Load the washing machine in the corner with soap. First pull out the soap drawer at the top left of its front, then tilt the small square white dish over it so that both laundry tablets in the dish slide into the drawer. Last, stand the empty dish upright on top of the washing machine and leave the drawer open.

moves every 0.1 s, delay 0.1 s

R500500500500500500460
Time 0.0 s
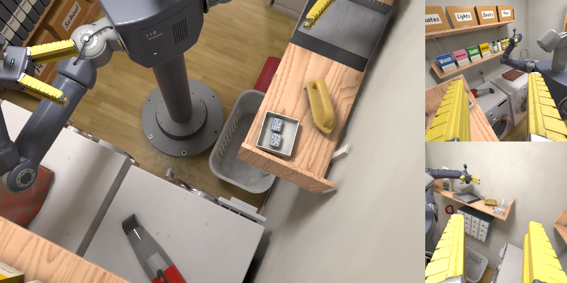C576 R416699344600507495495488401110e354763294 L546698391415507448448510585110e591712506

R500500500500501501460
R500501499499502502460
R501502498498503505500
R501504497498505507460
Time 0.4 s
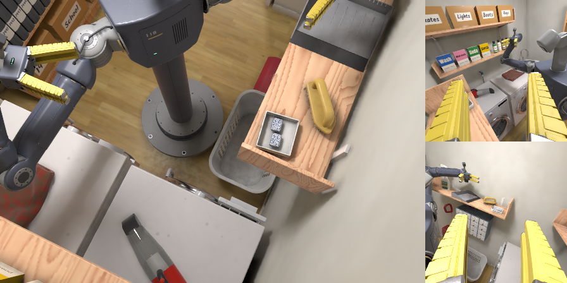C576 R416699344599511492493486401089e352761296 L546698391415507448448510585110e591712506

R501505496497508510461
R501506495496510513500
R501507493495510514500
R501508492495510515500e477474519
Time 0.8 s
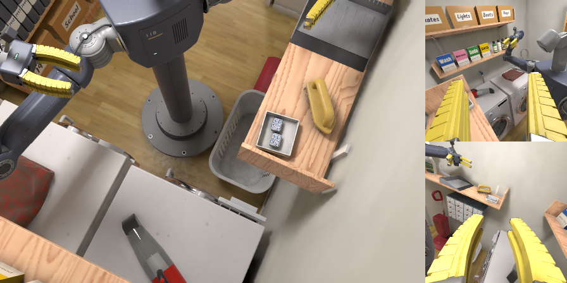C576 R417702341594527478484479404051e339752304 L546698391415507448448510585110e591712506

R500510491496509515500
R500511490496508516500
R499513486496508516500
R499516483497507516500
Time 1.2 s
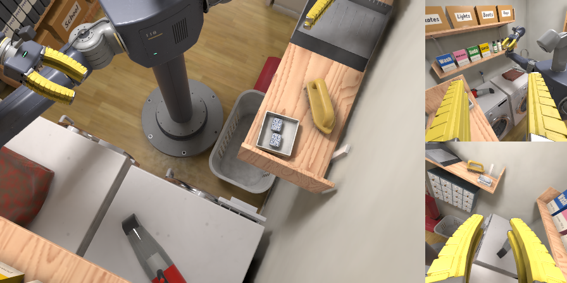C576 R417707337581546464478468408051e334742310 L546698391415507448448510585110e591712506

R498521480498504517500
R498526476498502517500
R498530473498499515500
R498534470499496513500
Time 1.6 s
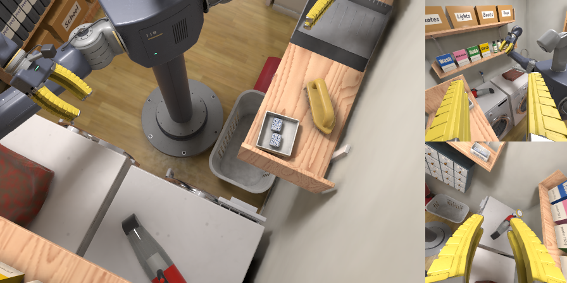C576 R416716328568562460482461410051e332741312 L546698391415507448448510585110e591712506

R498537469500494509500
R500539470500493506500
R502540472500491503500
R504540473500489499500
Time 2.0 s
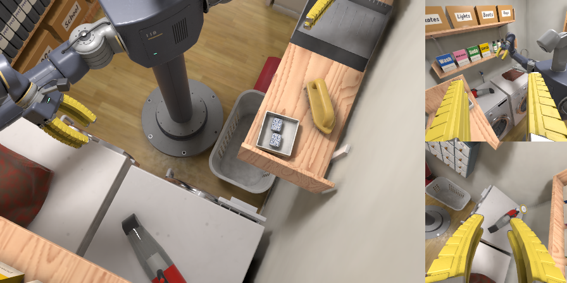C576 R416732315563570467497459409051e322751319 L546698391415507448448510585110e591712506

R506541475500489496500e460501557
R509541478499489493500
R513542480499489491500
R515543482499489489500
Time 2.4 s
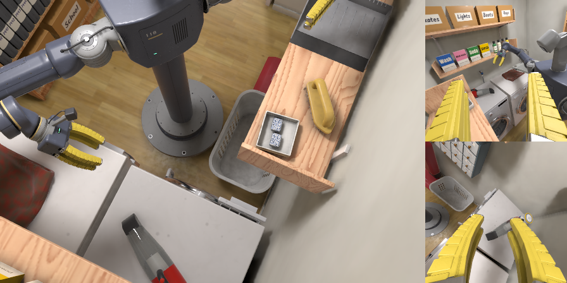C576 R420751304572566478510459409051e307753340 L546698391415507448448510585110e591712506

R518544484499490488500
R520544486499491487500
R524545488498492486500
R526545491498493485500
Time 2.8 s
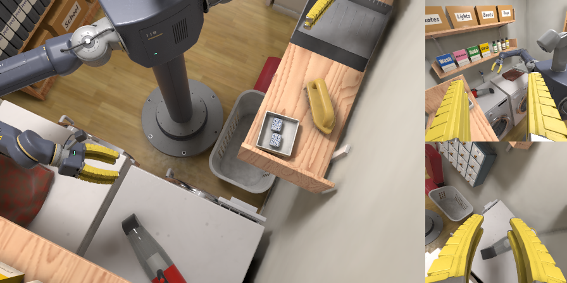C576 R428770298585552490517456412051e303753346 L546698391415507448448510585110e591712506

R529544493498494486500
R531543495498496487500
R532543497498498489500
R533543499498499491500
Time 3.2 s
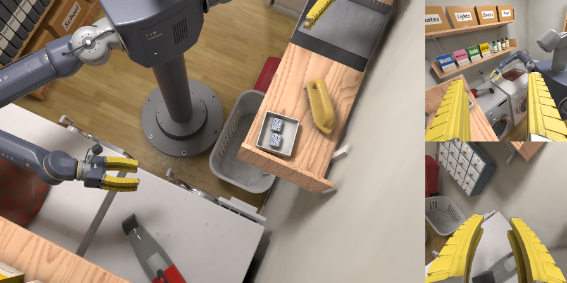C576 R442792295594533497514450415051e309760335 L546698391415507448448510585110e591712506

R535542500497500494500
R536542500497501496500
R536542501497502499500
R535542501496504502500
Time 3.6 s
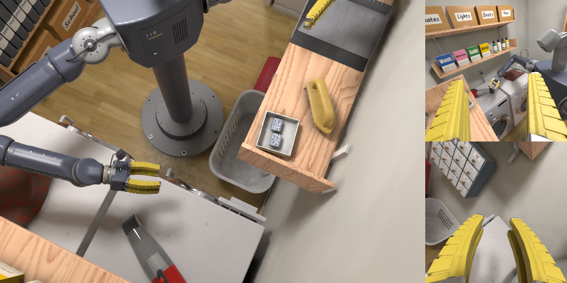C576 R458810296596526495510446417051e320771321 L546698391415507448448510585110e591712506

R535538501495504505500e535509466
R532535500495504507500e538501465
R531537499494505510500e542498464
R533538499493506512500e550498463
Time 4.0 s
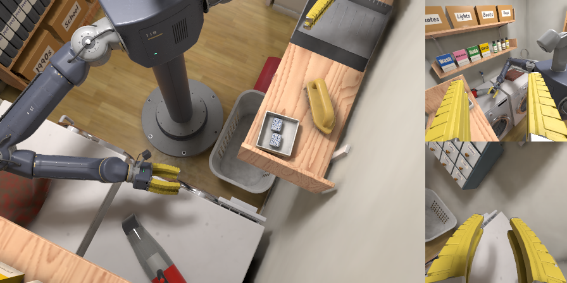C576 R472826296593534487511440421051e337774306 L546698391415507448448510585110e591712506

R534540500492506513500e558500463
R534540499490506514500e563504466
R534539499489507514500e566510470
R534540500488507513500
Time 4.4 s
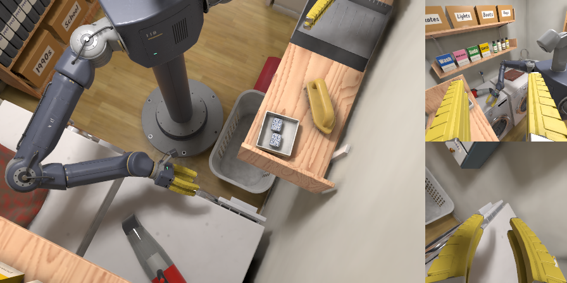C576 R485841295585547475516433428051e356775295 L546698391415507448448510585110e591712506

R534540500487507512500
R534540501486508511500
R535540502485508509500
R535540502485508507500
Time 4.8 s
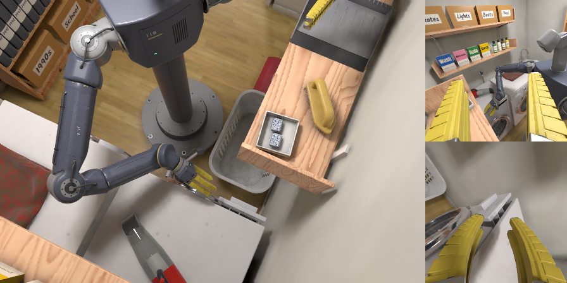C576 R500859296572553456521423440051e385785287 L546698391415507448448510585110e591712506

R535540503484508506500
R535539504484507505500
R533538505485507504500
R528533504486507502500
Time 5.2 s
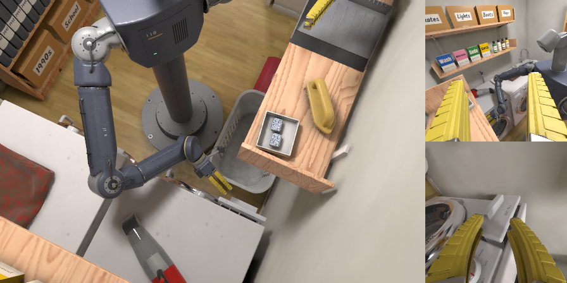C576 R515876297563547438524412458051e410805292 L546698391415507448448510585110e591712506

R522526503489506501500
R515518502493504501500
R509511501496502500500
R504505500498501500500
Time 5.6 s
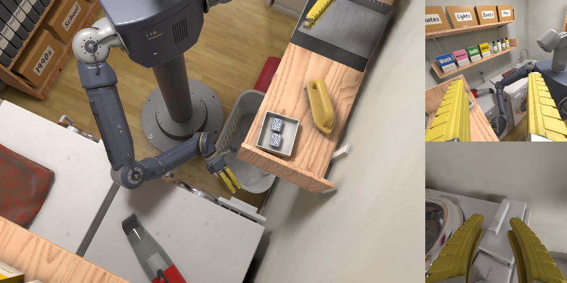C576 R523886298557538427523408470051e425819302 L546698391415507448448510585110e591712506

hold
hold
R501501496
R502502491
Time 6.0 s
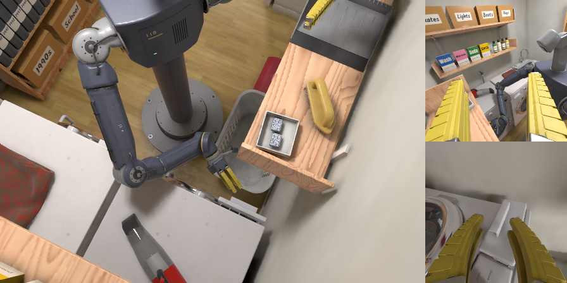C576 R524887297556537426523407470051e426821304 L546698391415507448448510585110e591712506

R505504484
R507506479
R508506479
R507506483
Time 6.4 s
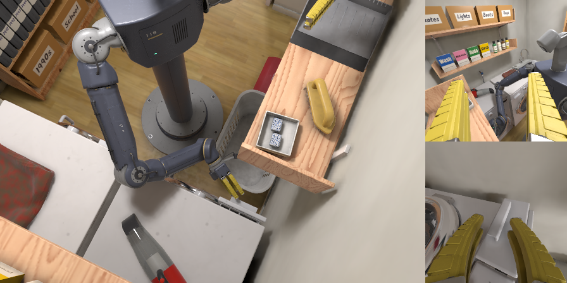C576 R526889291556537426523407471051e428819303 L546698391415507448448510585110e591712506

R505504489
R503503493e505496499
hold
hold
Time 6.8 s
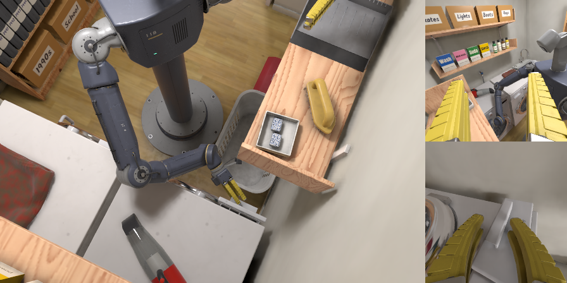C576 R528891286557537426523407471051e430818303 L546698391415507448448510585110e591712506

hold
R500500500500500500460
R500500500500500500460
R500500500500500500460
R500500500500500500460
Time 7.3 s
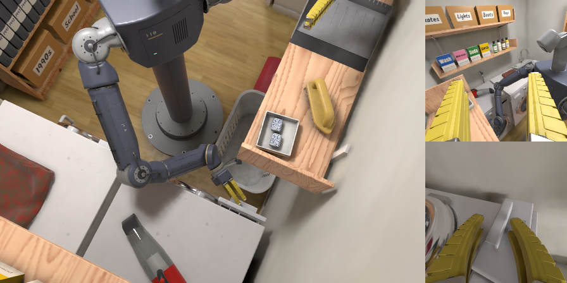C576 R528891286557537426523407470049e431817303 L546698391415507448448510585110e591712506

R500500500500500500461
R500500500
hold
hold
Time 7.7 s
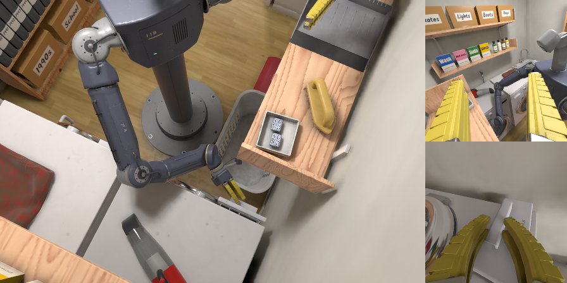C576 R528890286557537426522407471025e431818303 L546698391415507448448510585110e591712506

R501500502
R502500505
R505500511
R508500517
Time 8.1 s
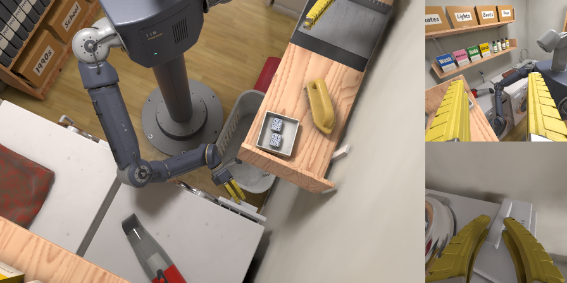C576 R529890287557536426522407472025e431819304 L546698391415507448448510585110e591712506

R511500524
R514500529
R516500534
R516500535
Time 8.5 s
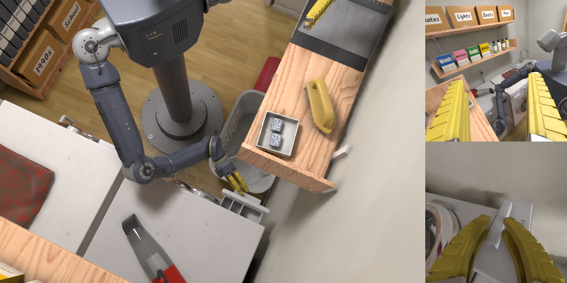C576 R533890296556536426522407472025e435822307 L546698391415507448448510585110e591712506

R516500535
R516500534
R515500531
R512500526
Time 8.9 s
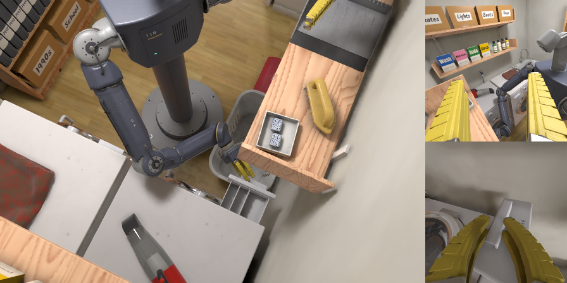C576 R540890311556536426522407472025e441829315 L546698391415507448448510585110e591712506

R509500519e511502508
R506500513
R504500507
hold
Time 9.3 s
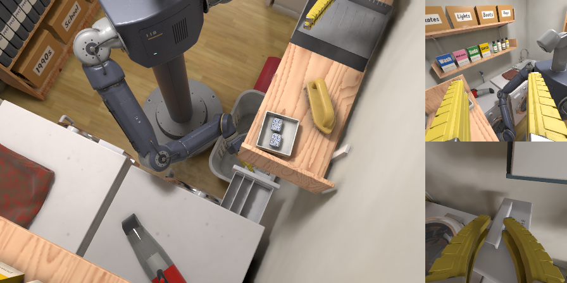C576 R544890320556536426522407472025e446831320 L546698391415507448448510585110e591712506

hold
R500500500
hold
R500500500502500501514
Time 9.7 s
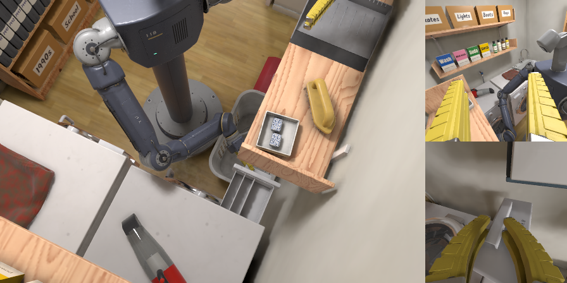C576 R544890321556536426522407472025e446832321 L546698391415507448448510585110e591712506

hold
hold
hold
hold
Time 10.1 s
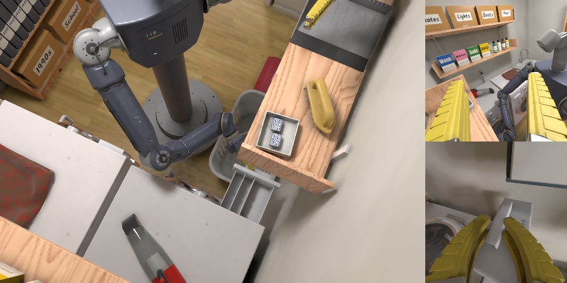C576 R544890321556537426522407471028e446832321 L546698391415507448448510585110e591712506

hold
hold
R500501500500500500500
R499500501
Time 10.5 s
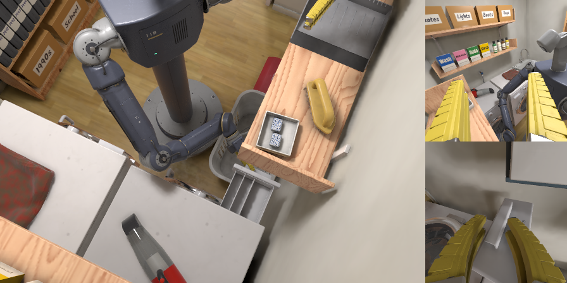C576 R544890321556538426523407470041e446831320 L546698391415507448448510585110e591712506

R497498504
R494495507
R492492511501500500500
R489484514503499500500
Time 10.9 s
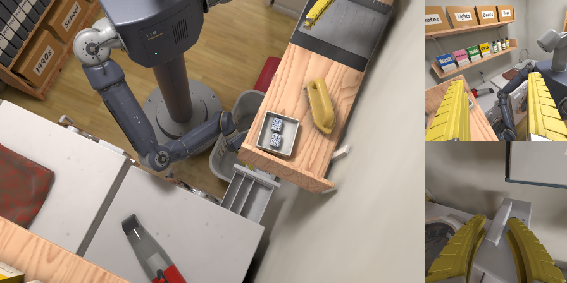C576 R542889323556538426523407470041e444832320 L546698391415507448448510585110e591712506

R486475516506499500500
R483466515508500500500
R484459512511500500500
R484454508514500500500
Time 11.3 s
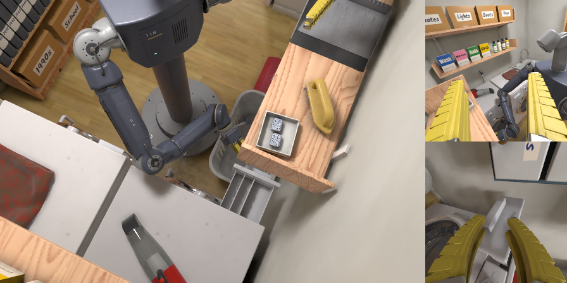C576 R537879329557544430524410463041e439832317 L546698391415507448448510585110e591712506

R484450504515500500500
R485448501516500499500
R485447498516501499500
R484447497516501499500e488477480
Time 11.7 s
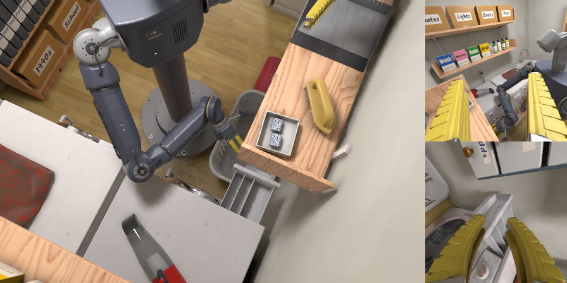C576 R530858331558558442524421444041e431826309 L546698391415507448448510585110e591712506

R484448497516501499500e491474480
R485447497516502499500e492472480
R485447498516503499500e494468480
R485446499515503499500e496462479
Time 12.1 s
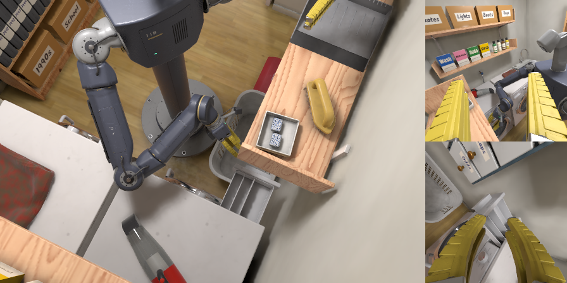C576 R523836330558569457522436426041e426816301 L546698391415507448448510585110e591712506

R485446500514503499500
R486447502513504498500
R486446504512504498500
R487446506511505499500e500442484
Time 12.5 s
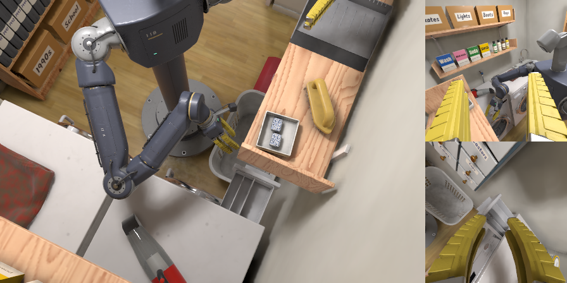C576 R515810331558576471516454413041e424791289 L546698391415507448448510585110e591712506

R489446508510505499500
R492445509508505498500
R494445509507506497500
R498445510506506496500e504443498
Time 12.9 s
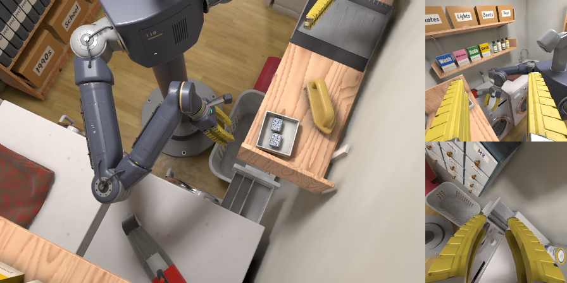C576 R511790334558578476509464407041e424772286 L546698391415507448448510585110e591712506

R502446510505506496500e506448502
R507446508505506495500e507450505
R512447507504506495500e509454507
R520451505503506494500
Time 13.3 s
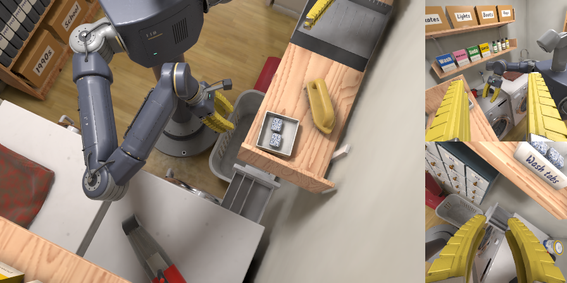C576 R512763338561575476497472404041e427743287 L546698391415507448448510585110e591712506

R527456502503507494500
R534462499503507494500
R541468496503507494500
R546475494502507494500e534496512
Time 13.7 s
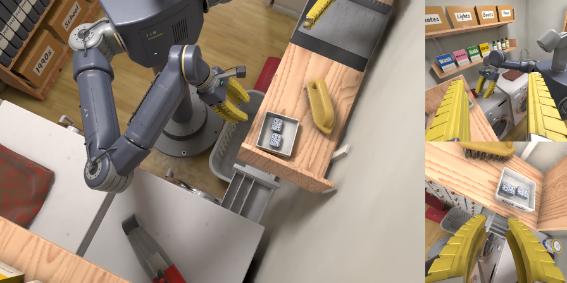C576 R525745339565572473485478404041e437731292 L546698391415507448448510585110e591712506

R547479492501507494500e536502513
R544484492501506494500
R537489493501505495500
R528493494501503497500
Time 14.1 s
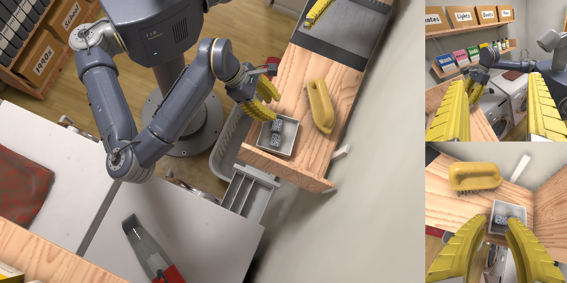C576 R542737336566568470475482405041e448731297 L546698391415507448448510585110e591712506

R519496496500502498500
R510498497
hold
R501500499500500499500
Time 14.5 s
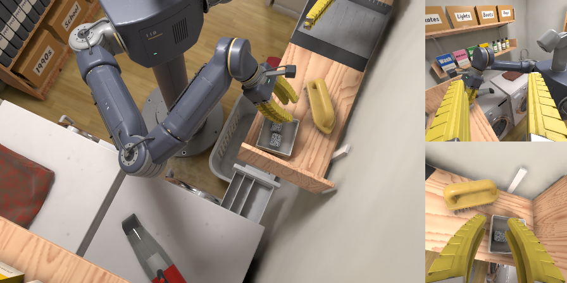C576 R551734334567567468471483406041e454732300 L546698391415507448448510585110e591712506

R500500500
hold
R500502500500500500474
R502505499
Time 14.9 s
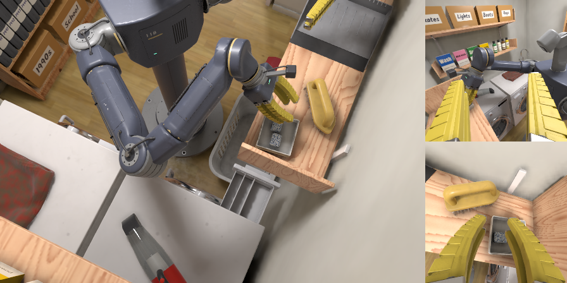C576 R551734335568566468471483406041e454732300 L546698391415507448448510585110e591712506

R505509498
R507513498
R508516497
R509516497
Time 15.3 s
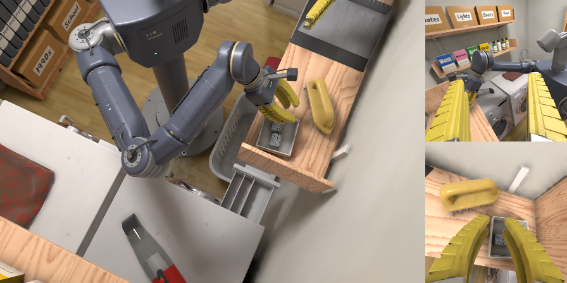C576 R553738334567566468471484406023e456735300 L546698391415507448448510585110e591712506

R508515498
R507514499e506517500
R506512498
R505509498
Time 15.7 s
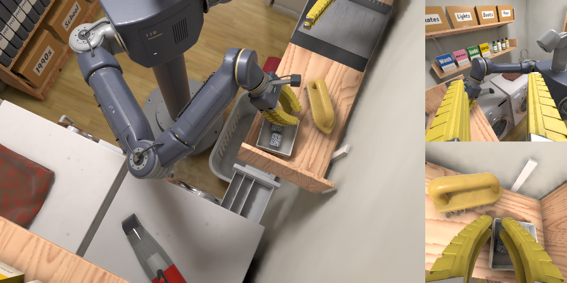C576 R556745333568566468471484406017e458742300 L546698391415507448448510585110e591712506

R503506499
hold
hold
hold
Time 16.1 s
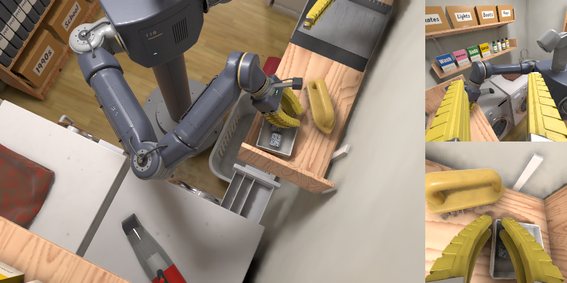C576 R558747332568566468471484406017e459745300 L546698391415507448448510585110e591712506

R499499500500500500483
hold
R500500500
hold
hold
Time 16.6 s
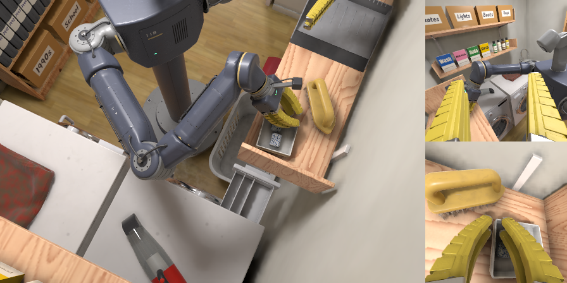C576 R558747332568566468471484406017e459745300 L546698391415507448448510585110e591712506

hold
hold
R500497500
R499494500
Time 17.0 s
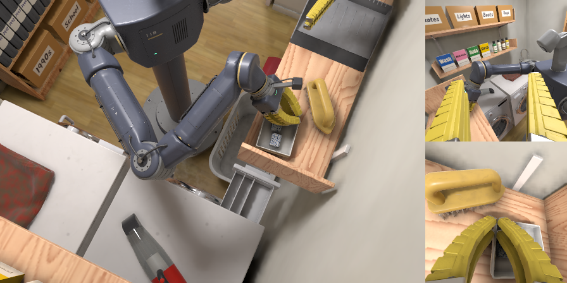C576 R558747332568566468471484406001e459745300 L546698391415507448448510585110e591712506

R496490502
R493486503
R491484504
R490485505
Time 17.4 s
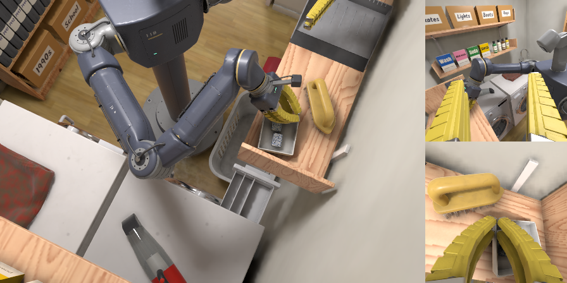C576 R556743333568566468471484406001e457739300 L546698391415507448448510585110e591712506

R491489505
R493493504
R496496501
hold
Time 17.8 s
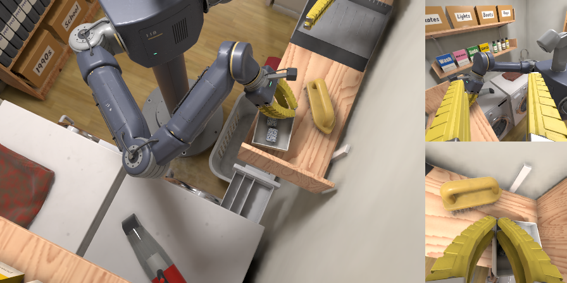C576 R552738335568566468471484406001e455735300 L546698391415507448448510585110e591712506

R500500500
hold
hold
hold
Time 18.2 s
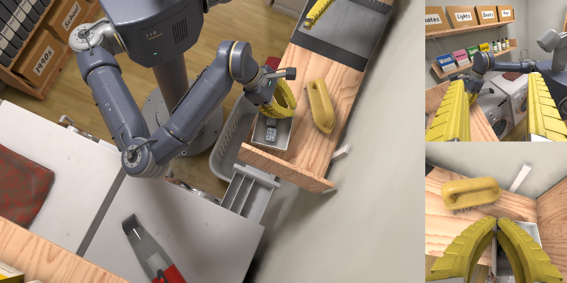C576 R552738335568566468471484406001e455735300 L546698391415507448448510585110e591712506

R496499501499501500500
R490498503499502500500
R483496505500503500500
R476496507500505500500
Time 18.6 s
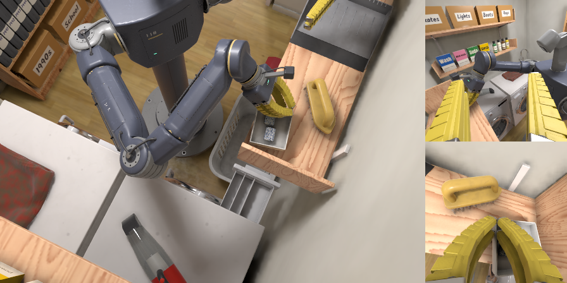C576 R550738336567566467470483406001e454733299 L546698391415507448448510585110e591712506

R468497509499507500500e481474500
R461498510499508500500
R457504510500510501500
R456510508500512501500
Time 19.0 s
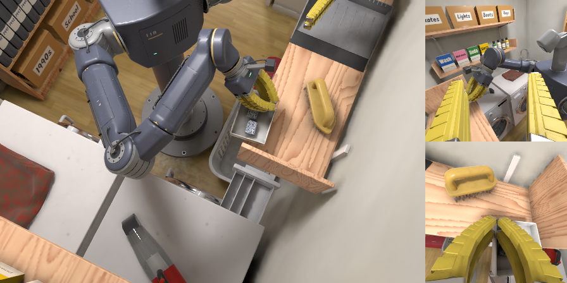C576 R535737339564564459459483410001e442718299 L546698391415507448448510585110e591712506

R459519505500513501500
R464528501500512501500
R472537496501512501500e492489503
R479544492501512501500e501499501
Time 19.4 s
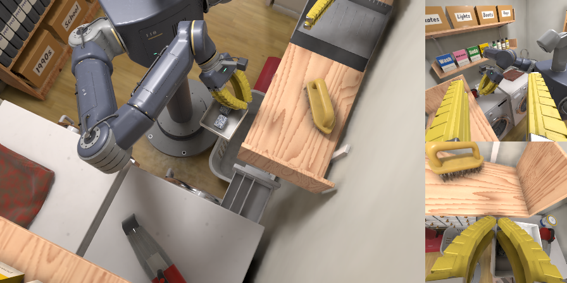C576 R519745341557564449446483418001e435709301 L546698391415507448448510585110e591712506

R486549488501511501500e507507498
R491551486501510500500e511515496
R495552485501509500500e513523493
R497552484502509499500e514529491
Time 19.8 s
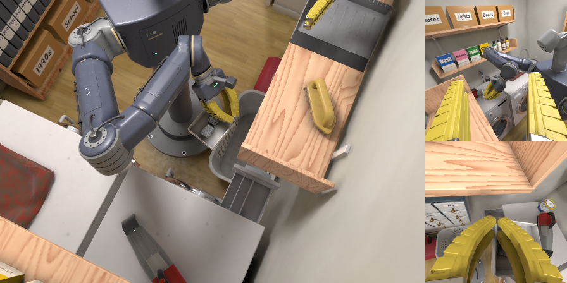C576 R512768335547565441431485429001e438715299 L546698391415507448448510585110e591712506

R498552484502509498500e511535489
R499551483502508497500
R501551483503507496500
R502551483504507494500e499552486
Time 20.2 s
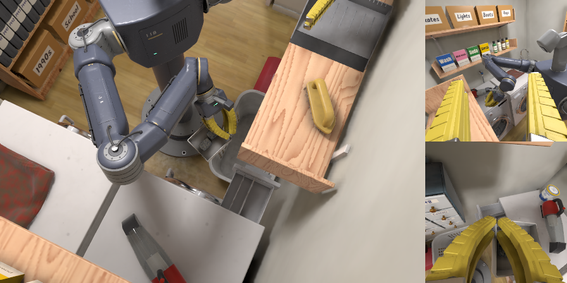C576 R512788329543565437423489437001e442727296 L546698391415507448448510585110e591712506

R503551482504508493500e496557486
R506550481504508492500e493559489
R512546480504509491500e492557492
R516543478505509491500e492553495
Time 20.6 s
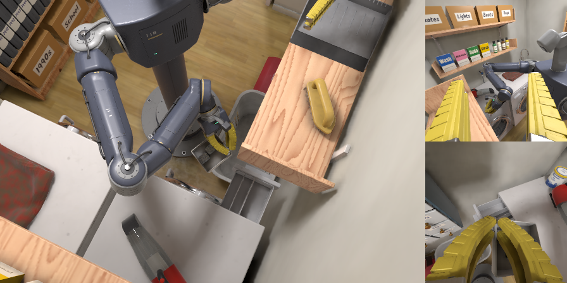C576 R514810321542565436416501446001e441751290 L546698391415507448448510585110e591712506

R523538476505509490500
R529532474504510489500
R534526472504510489500
R538520470504509489500
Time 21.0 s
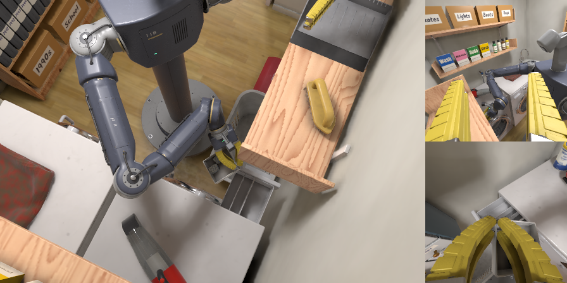C576 R523828311541564435410517460001e439771290 L546698391415507448448510585110e591712506

R540514469504508488500
R541510469504508488500
R539506470504508487500
R537503470504508485500
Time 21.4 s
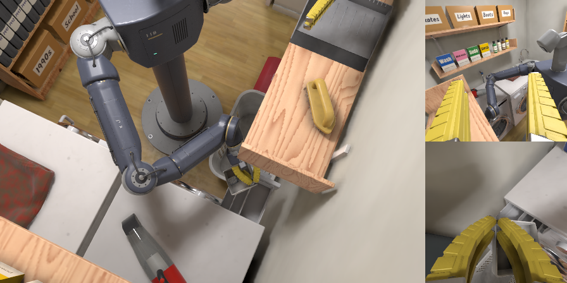C576 R540836298542561433409534474001e443781293 L546698391415507448448510585110e591712506

R532501473504507486500
R528499477503506487500
R522498482502505488500e507505504
R516497486501503490500
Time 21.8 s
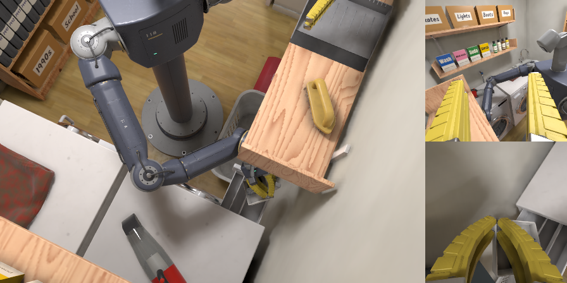C576 R554837286545556431416552487001e448787296 L546698391415507448448510585110e591712506

R510497490501502493500
R506498494501502496500
R504498498
R502498499
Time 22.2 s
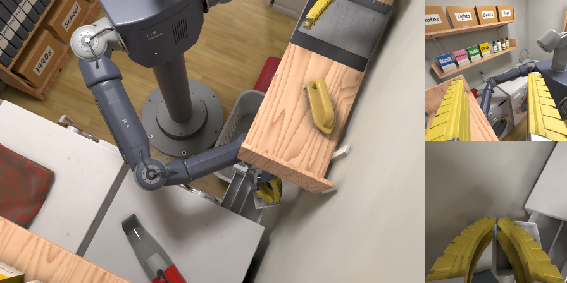C576 R558837282548552430421561492001e449789297 L546698391415507448448510585110e591712506

hold
hold
R499500500501500498500
R497500500501501495500
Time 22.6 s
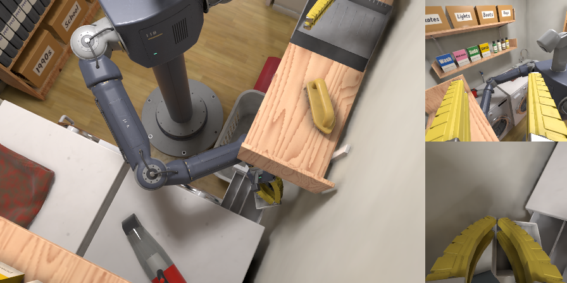C576 R559837282549552430422562492001e449789297 L546698391415507448448510585110e591712506

R495501499501502491500
R493502498501503487500
R492503498501504484500
R491504498501504482500
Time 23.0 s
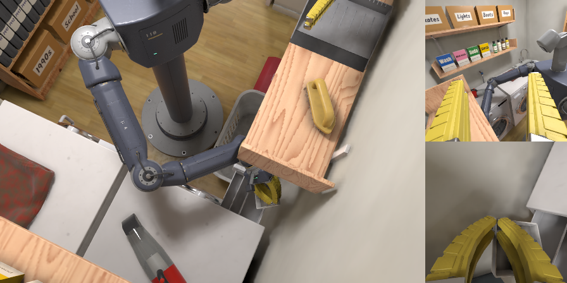C576 R557837281553547429430571495001e445793297 L546698391415507448448510585110e591712506

R491503498501504481500
R490503497501505481500
R491503497501505481500e485523505
R491505497501504482500
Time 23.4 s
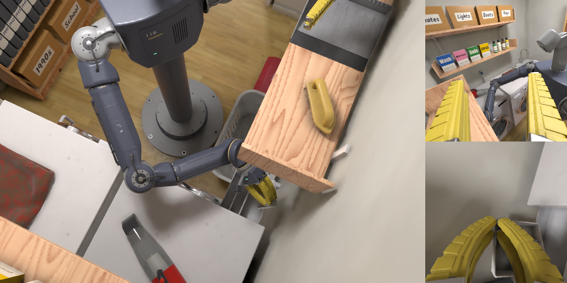C576 R553839280559533426452588501001e437804298 L546698391415507448448510585110e591712506

R491506496501504482500
R492506496502505481500
R492506496502505481500
R492506496501505482500
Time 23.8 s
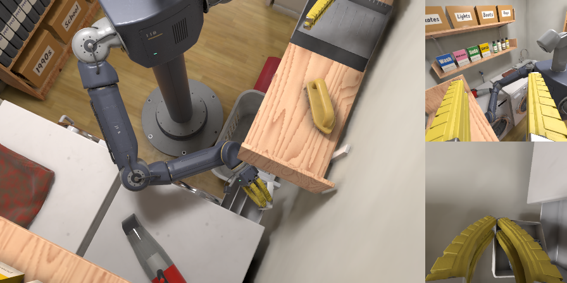C576 R549841278561519423478597506001e432814301 L546698391415507448448510585110e591712506

R490505496501505482500e493520511
R490504498502504483500
R489503498502504484500
R488502498502504484500
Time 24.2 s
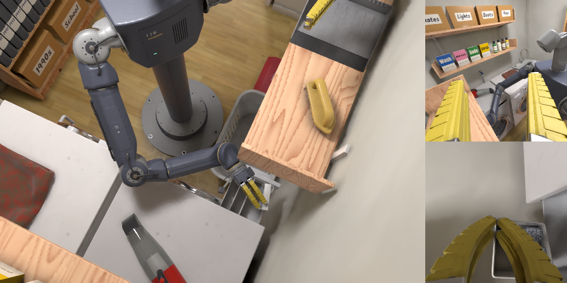C576 R545843277558505419505599510001e428824306 L546698391415507448448510585110e591712506

R488502499502503485500
R488503499501503486500
R489504499501503486500
R490504500501503487500e497512510
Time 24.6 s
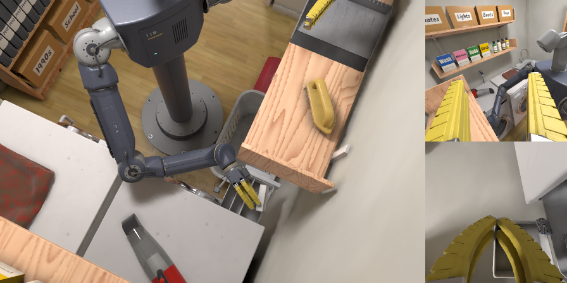C576 R540844276554495416527595512001e425831311 L546698391415507448448510585110e591712506

R491503500501502488500
R492504500501502490500
R494503500500502492500
R496502500500501495500
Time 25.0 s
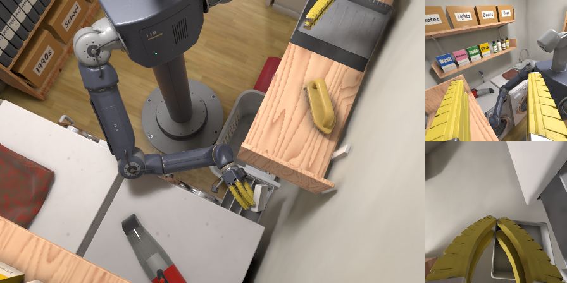C576 R536846276550487414544589512001e423836315 L546698391415507448448510585110e591712506

hold
R500500499500500499500
hold
hold
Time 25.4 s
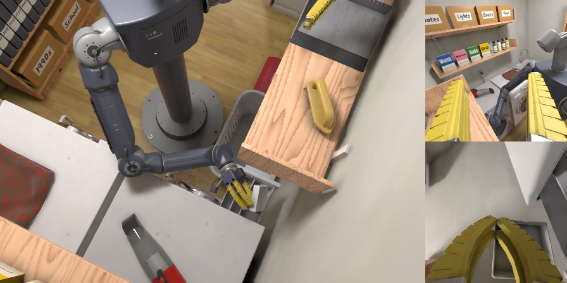C576 R535847276548485414549587512001e423838317 L546698391415507448448510585110e591712506

R499495498500500502500
R498490495500500505500
R496482491501499509500
R494475487501498512500e487476476
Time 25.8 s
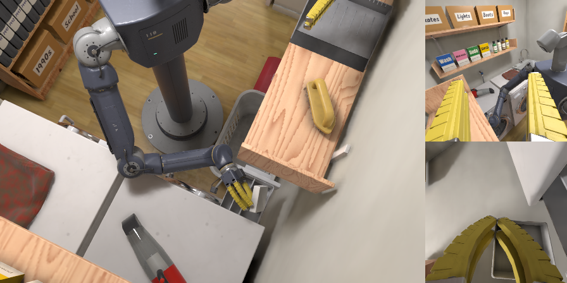C576 R535845275549486414546588512001e422836315 L546698391415507448448510585110e591712506

R493469484500497515500e485467470
R493468482500497518500e485463470
R492469481501497519500e485462472
R491473481501497519500e486461474
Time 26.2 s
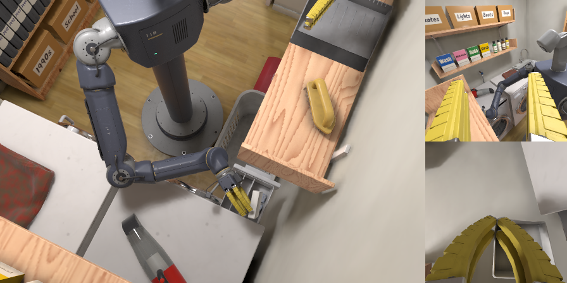C576 R532831267554500416521597513001e415819301 L546698391415507448448510585110e591712506

R490479481501497518500
R490484480502497518500
R489489480502497519500
R489493480502498519500
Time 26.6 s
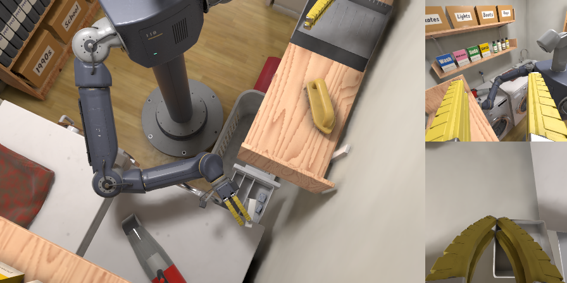C576 R528823260556514418497599515001e410807294 L546698391415507448448510585110e591712506

R489497481502498519500
R489499481502498519500e495466488
R488501482502497519500e497467490
R489502483502497519500e499470492
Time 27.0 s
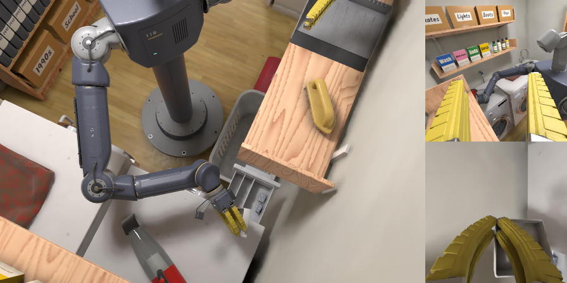C576 R523821252552531421468593516001e407793288 L546698391415507448448510585110e591712506

R489504484502498519500e502473494
R490504485502498519500
R490505485503498519500
R492505487503498519500
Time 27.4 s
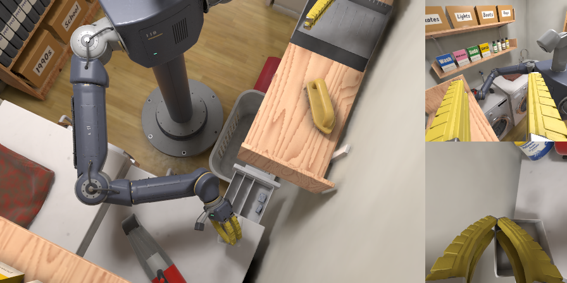C576 R519823245544547423442580516001e408781285 L546698391415507448448510585110e591712506

R493506489502499519500
R493507490502499519500
R494509491502499519500
R496510493502499519500
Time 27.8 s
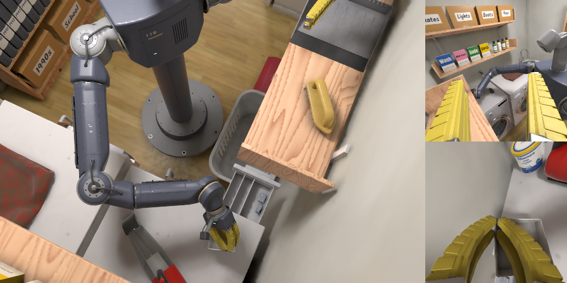C576 R515826239531560426422560516001e412774284 L546698391415507448448510585110e591712506

R498512497502499519500
R499515500502499519500
R500519502502500519500
R502522504501500520500
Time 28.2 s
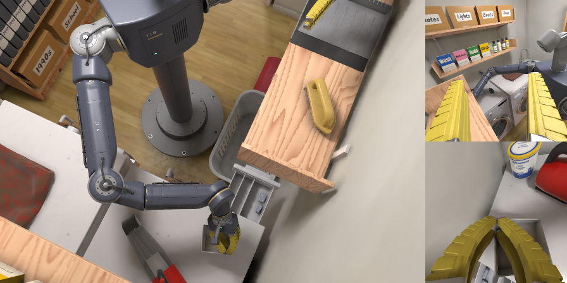C576 R514831238514568428408535516001e422770285 L546698391415507448448510585110e591712506

R504526507501500520500
R504530509501500519500
R504533510501500517500
R504533509501500515500e535517515
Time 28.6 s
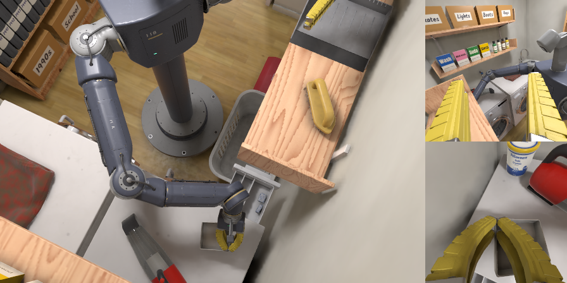C576 R515843240494570429401507516001e437774289 L546698391415507448448510585110e591712506

R503530507501501512500
R502525504500500508500
R501518502500500504500
R501512501
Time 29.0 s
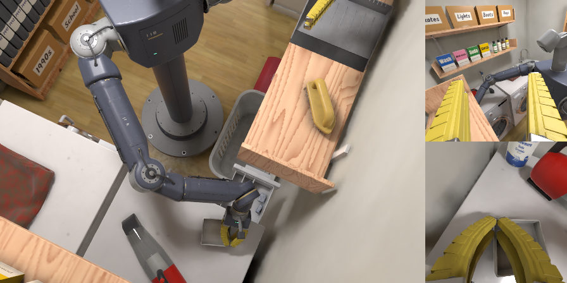C576 R516856243480568430402489516001e449782295 L546698391415507448448510585110e591712506

R500507501
R500505501
R500502500
hold
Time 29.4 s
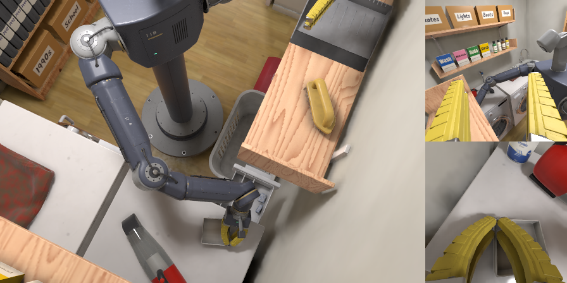C576 R517860243480568430402488516001e450785297 L546698391415507448448510585110e591712506

hold
R500500500500500500540
R500500500500500500540
R500500500500500500540
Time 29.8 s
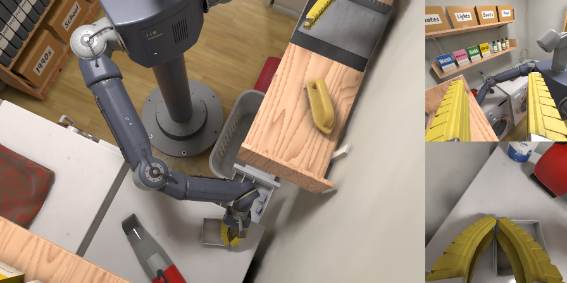C576 R517860243480568430402488516001e450785297 L546698391415507448448510585110e591712506

R500500500500500500540
R500500500500500500530
hold
hold
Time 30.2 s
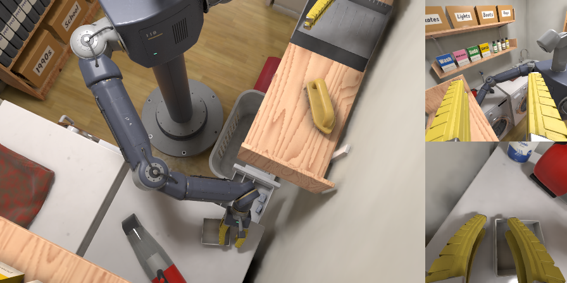C576 R517860243480568430402488516046e450785297 L546698391415507448448510585110e591712506

hold
R500498501
R501495502
R501490505
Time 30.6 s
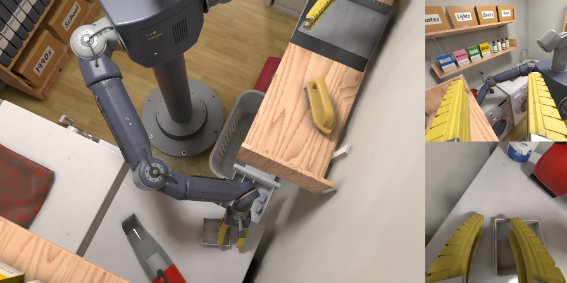C576 R517859243480568430402488516051e450784296 L546698391415507448448510585110e591712506

R501484508
R502476513
R504468518
R504464522e500473496
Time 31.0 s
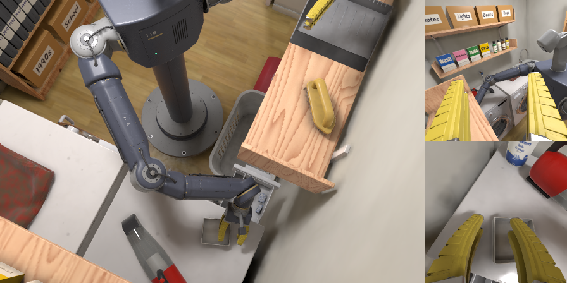C576 R517851248480568430402488516051e449778294 L546698391415507448448510585110e591712506

R504464522e502471497
R503470519
R503479514
R502488508
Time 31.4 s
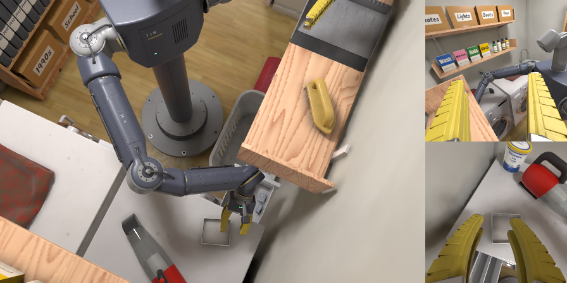C576 R519838256481568429402488516051e449769293 L546698391415507448448510585110e591712506

R501495503
hold
hold
hold
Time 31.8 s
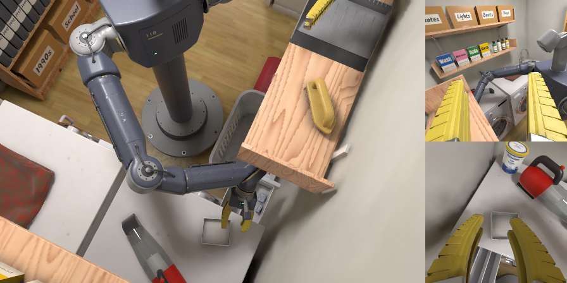C576 R519835258480568430402488516051e449767293 L546698391415507448448510585110e591712506

hold
hold
hold
hold
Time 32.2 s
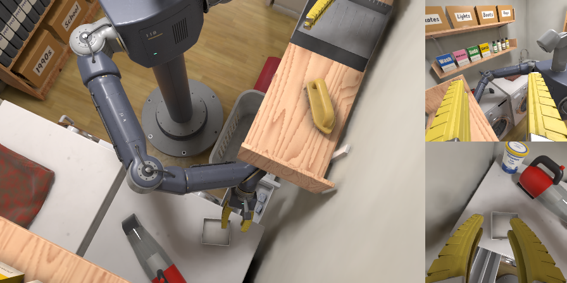C576 R519835258480568430402488516051e450767293 L546698391415507448448510585110e591712506

hold
hold
hold
hold
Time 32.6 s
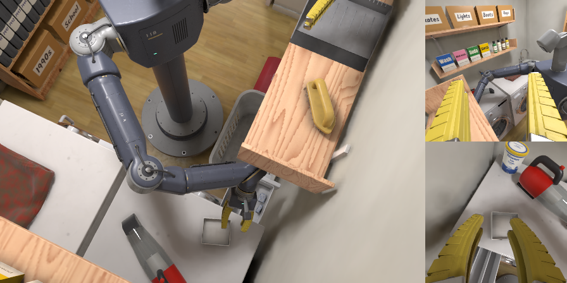C576 R519835258480568430402488516051e450767293 L546698391415507448448510585110e591712506

done
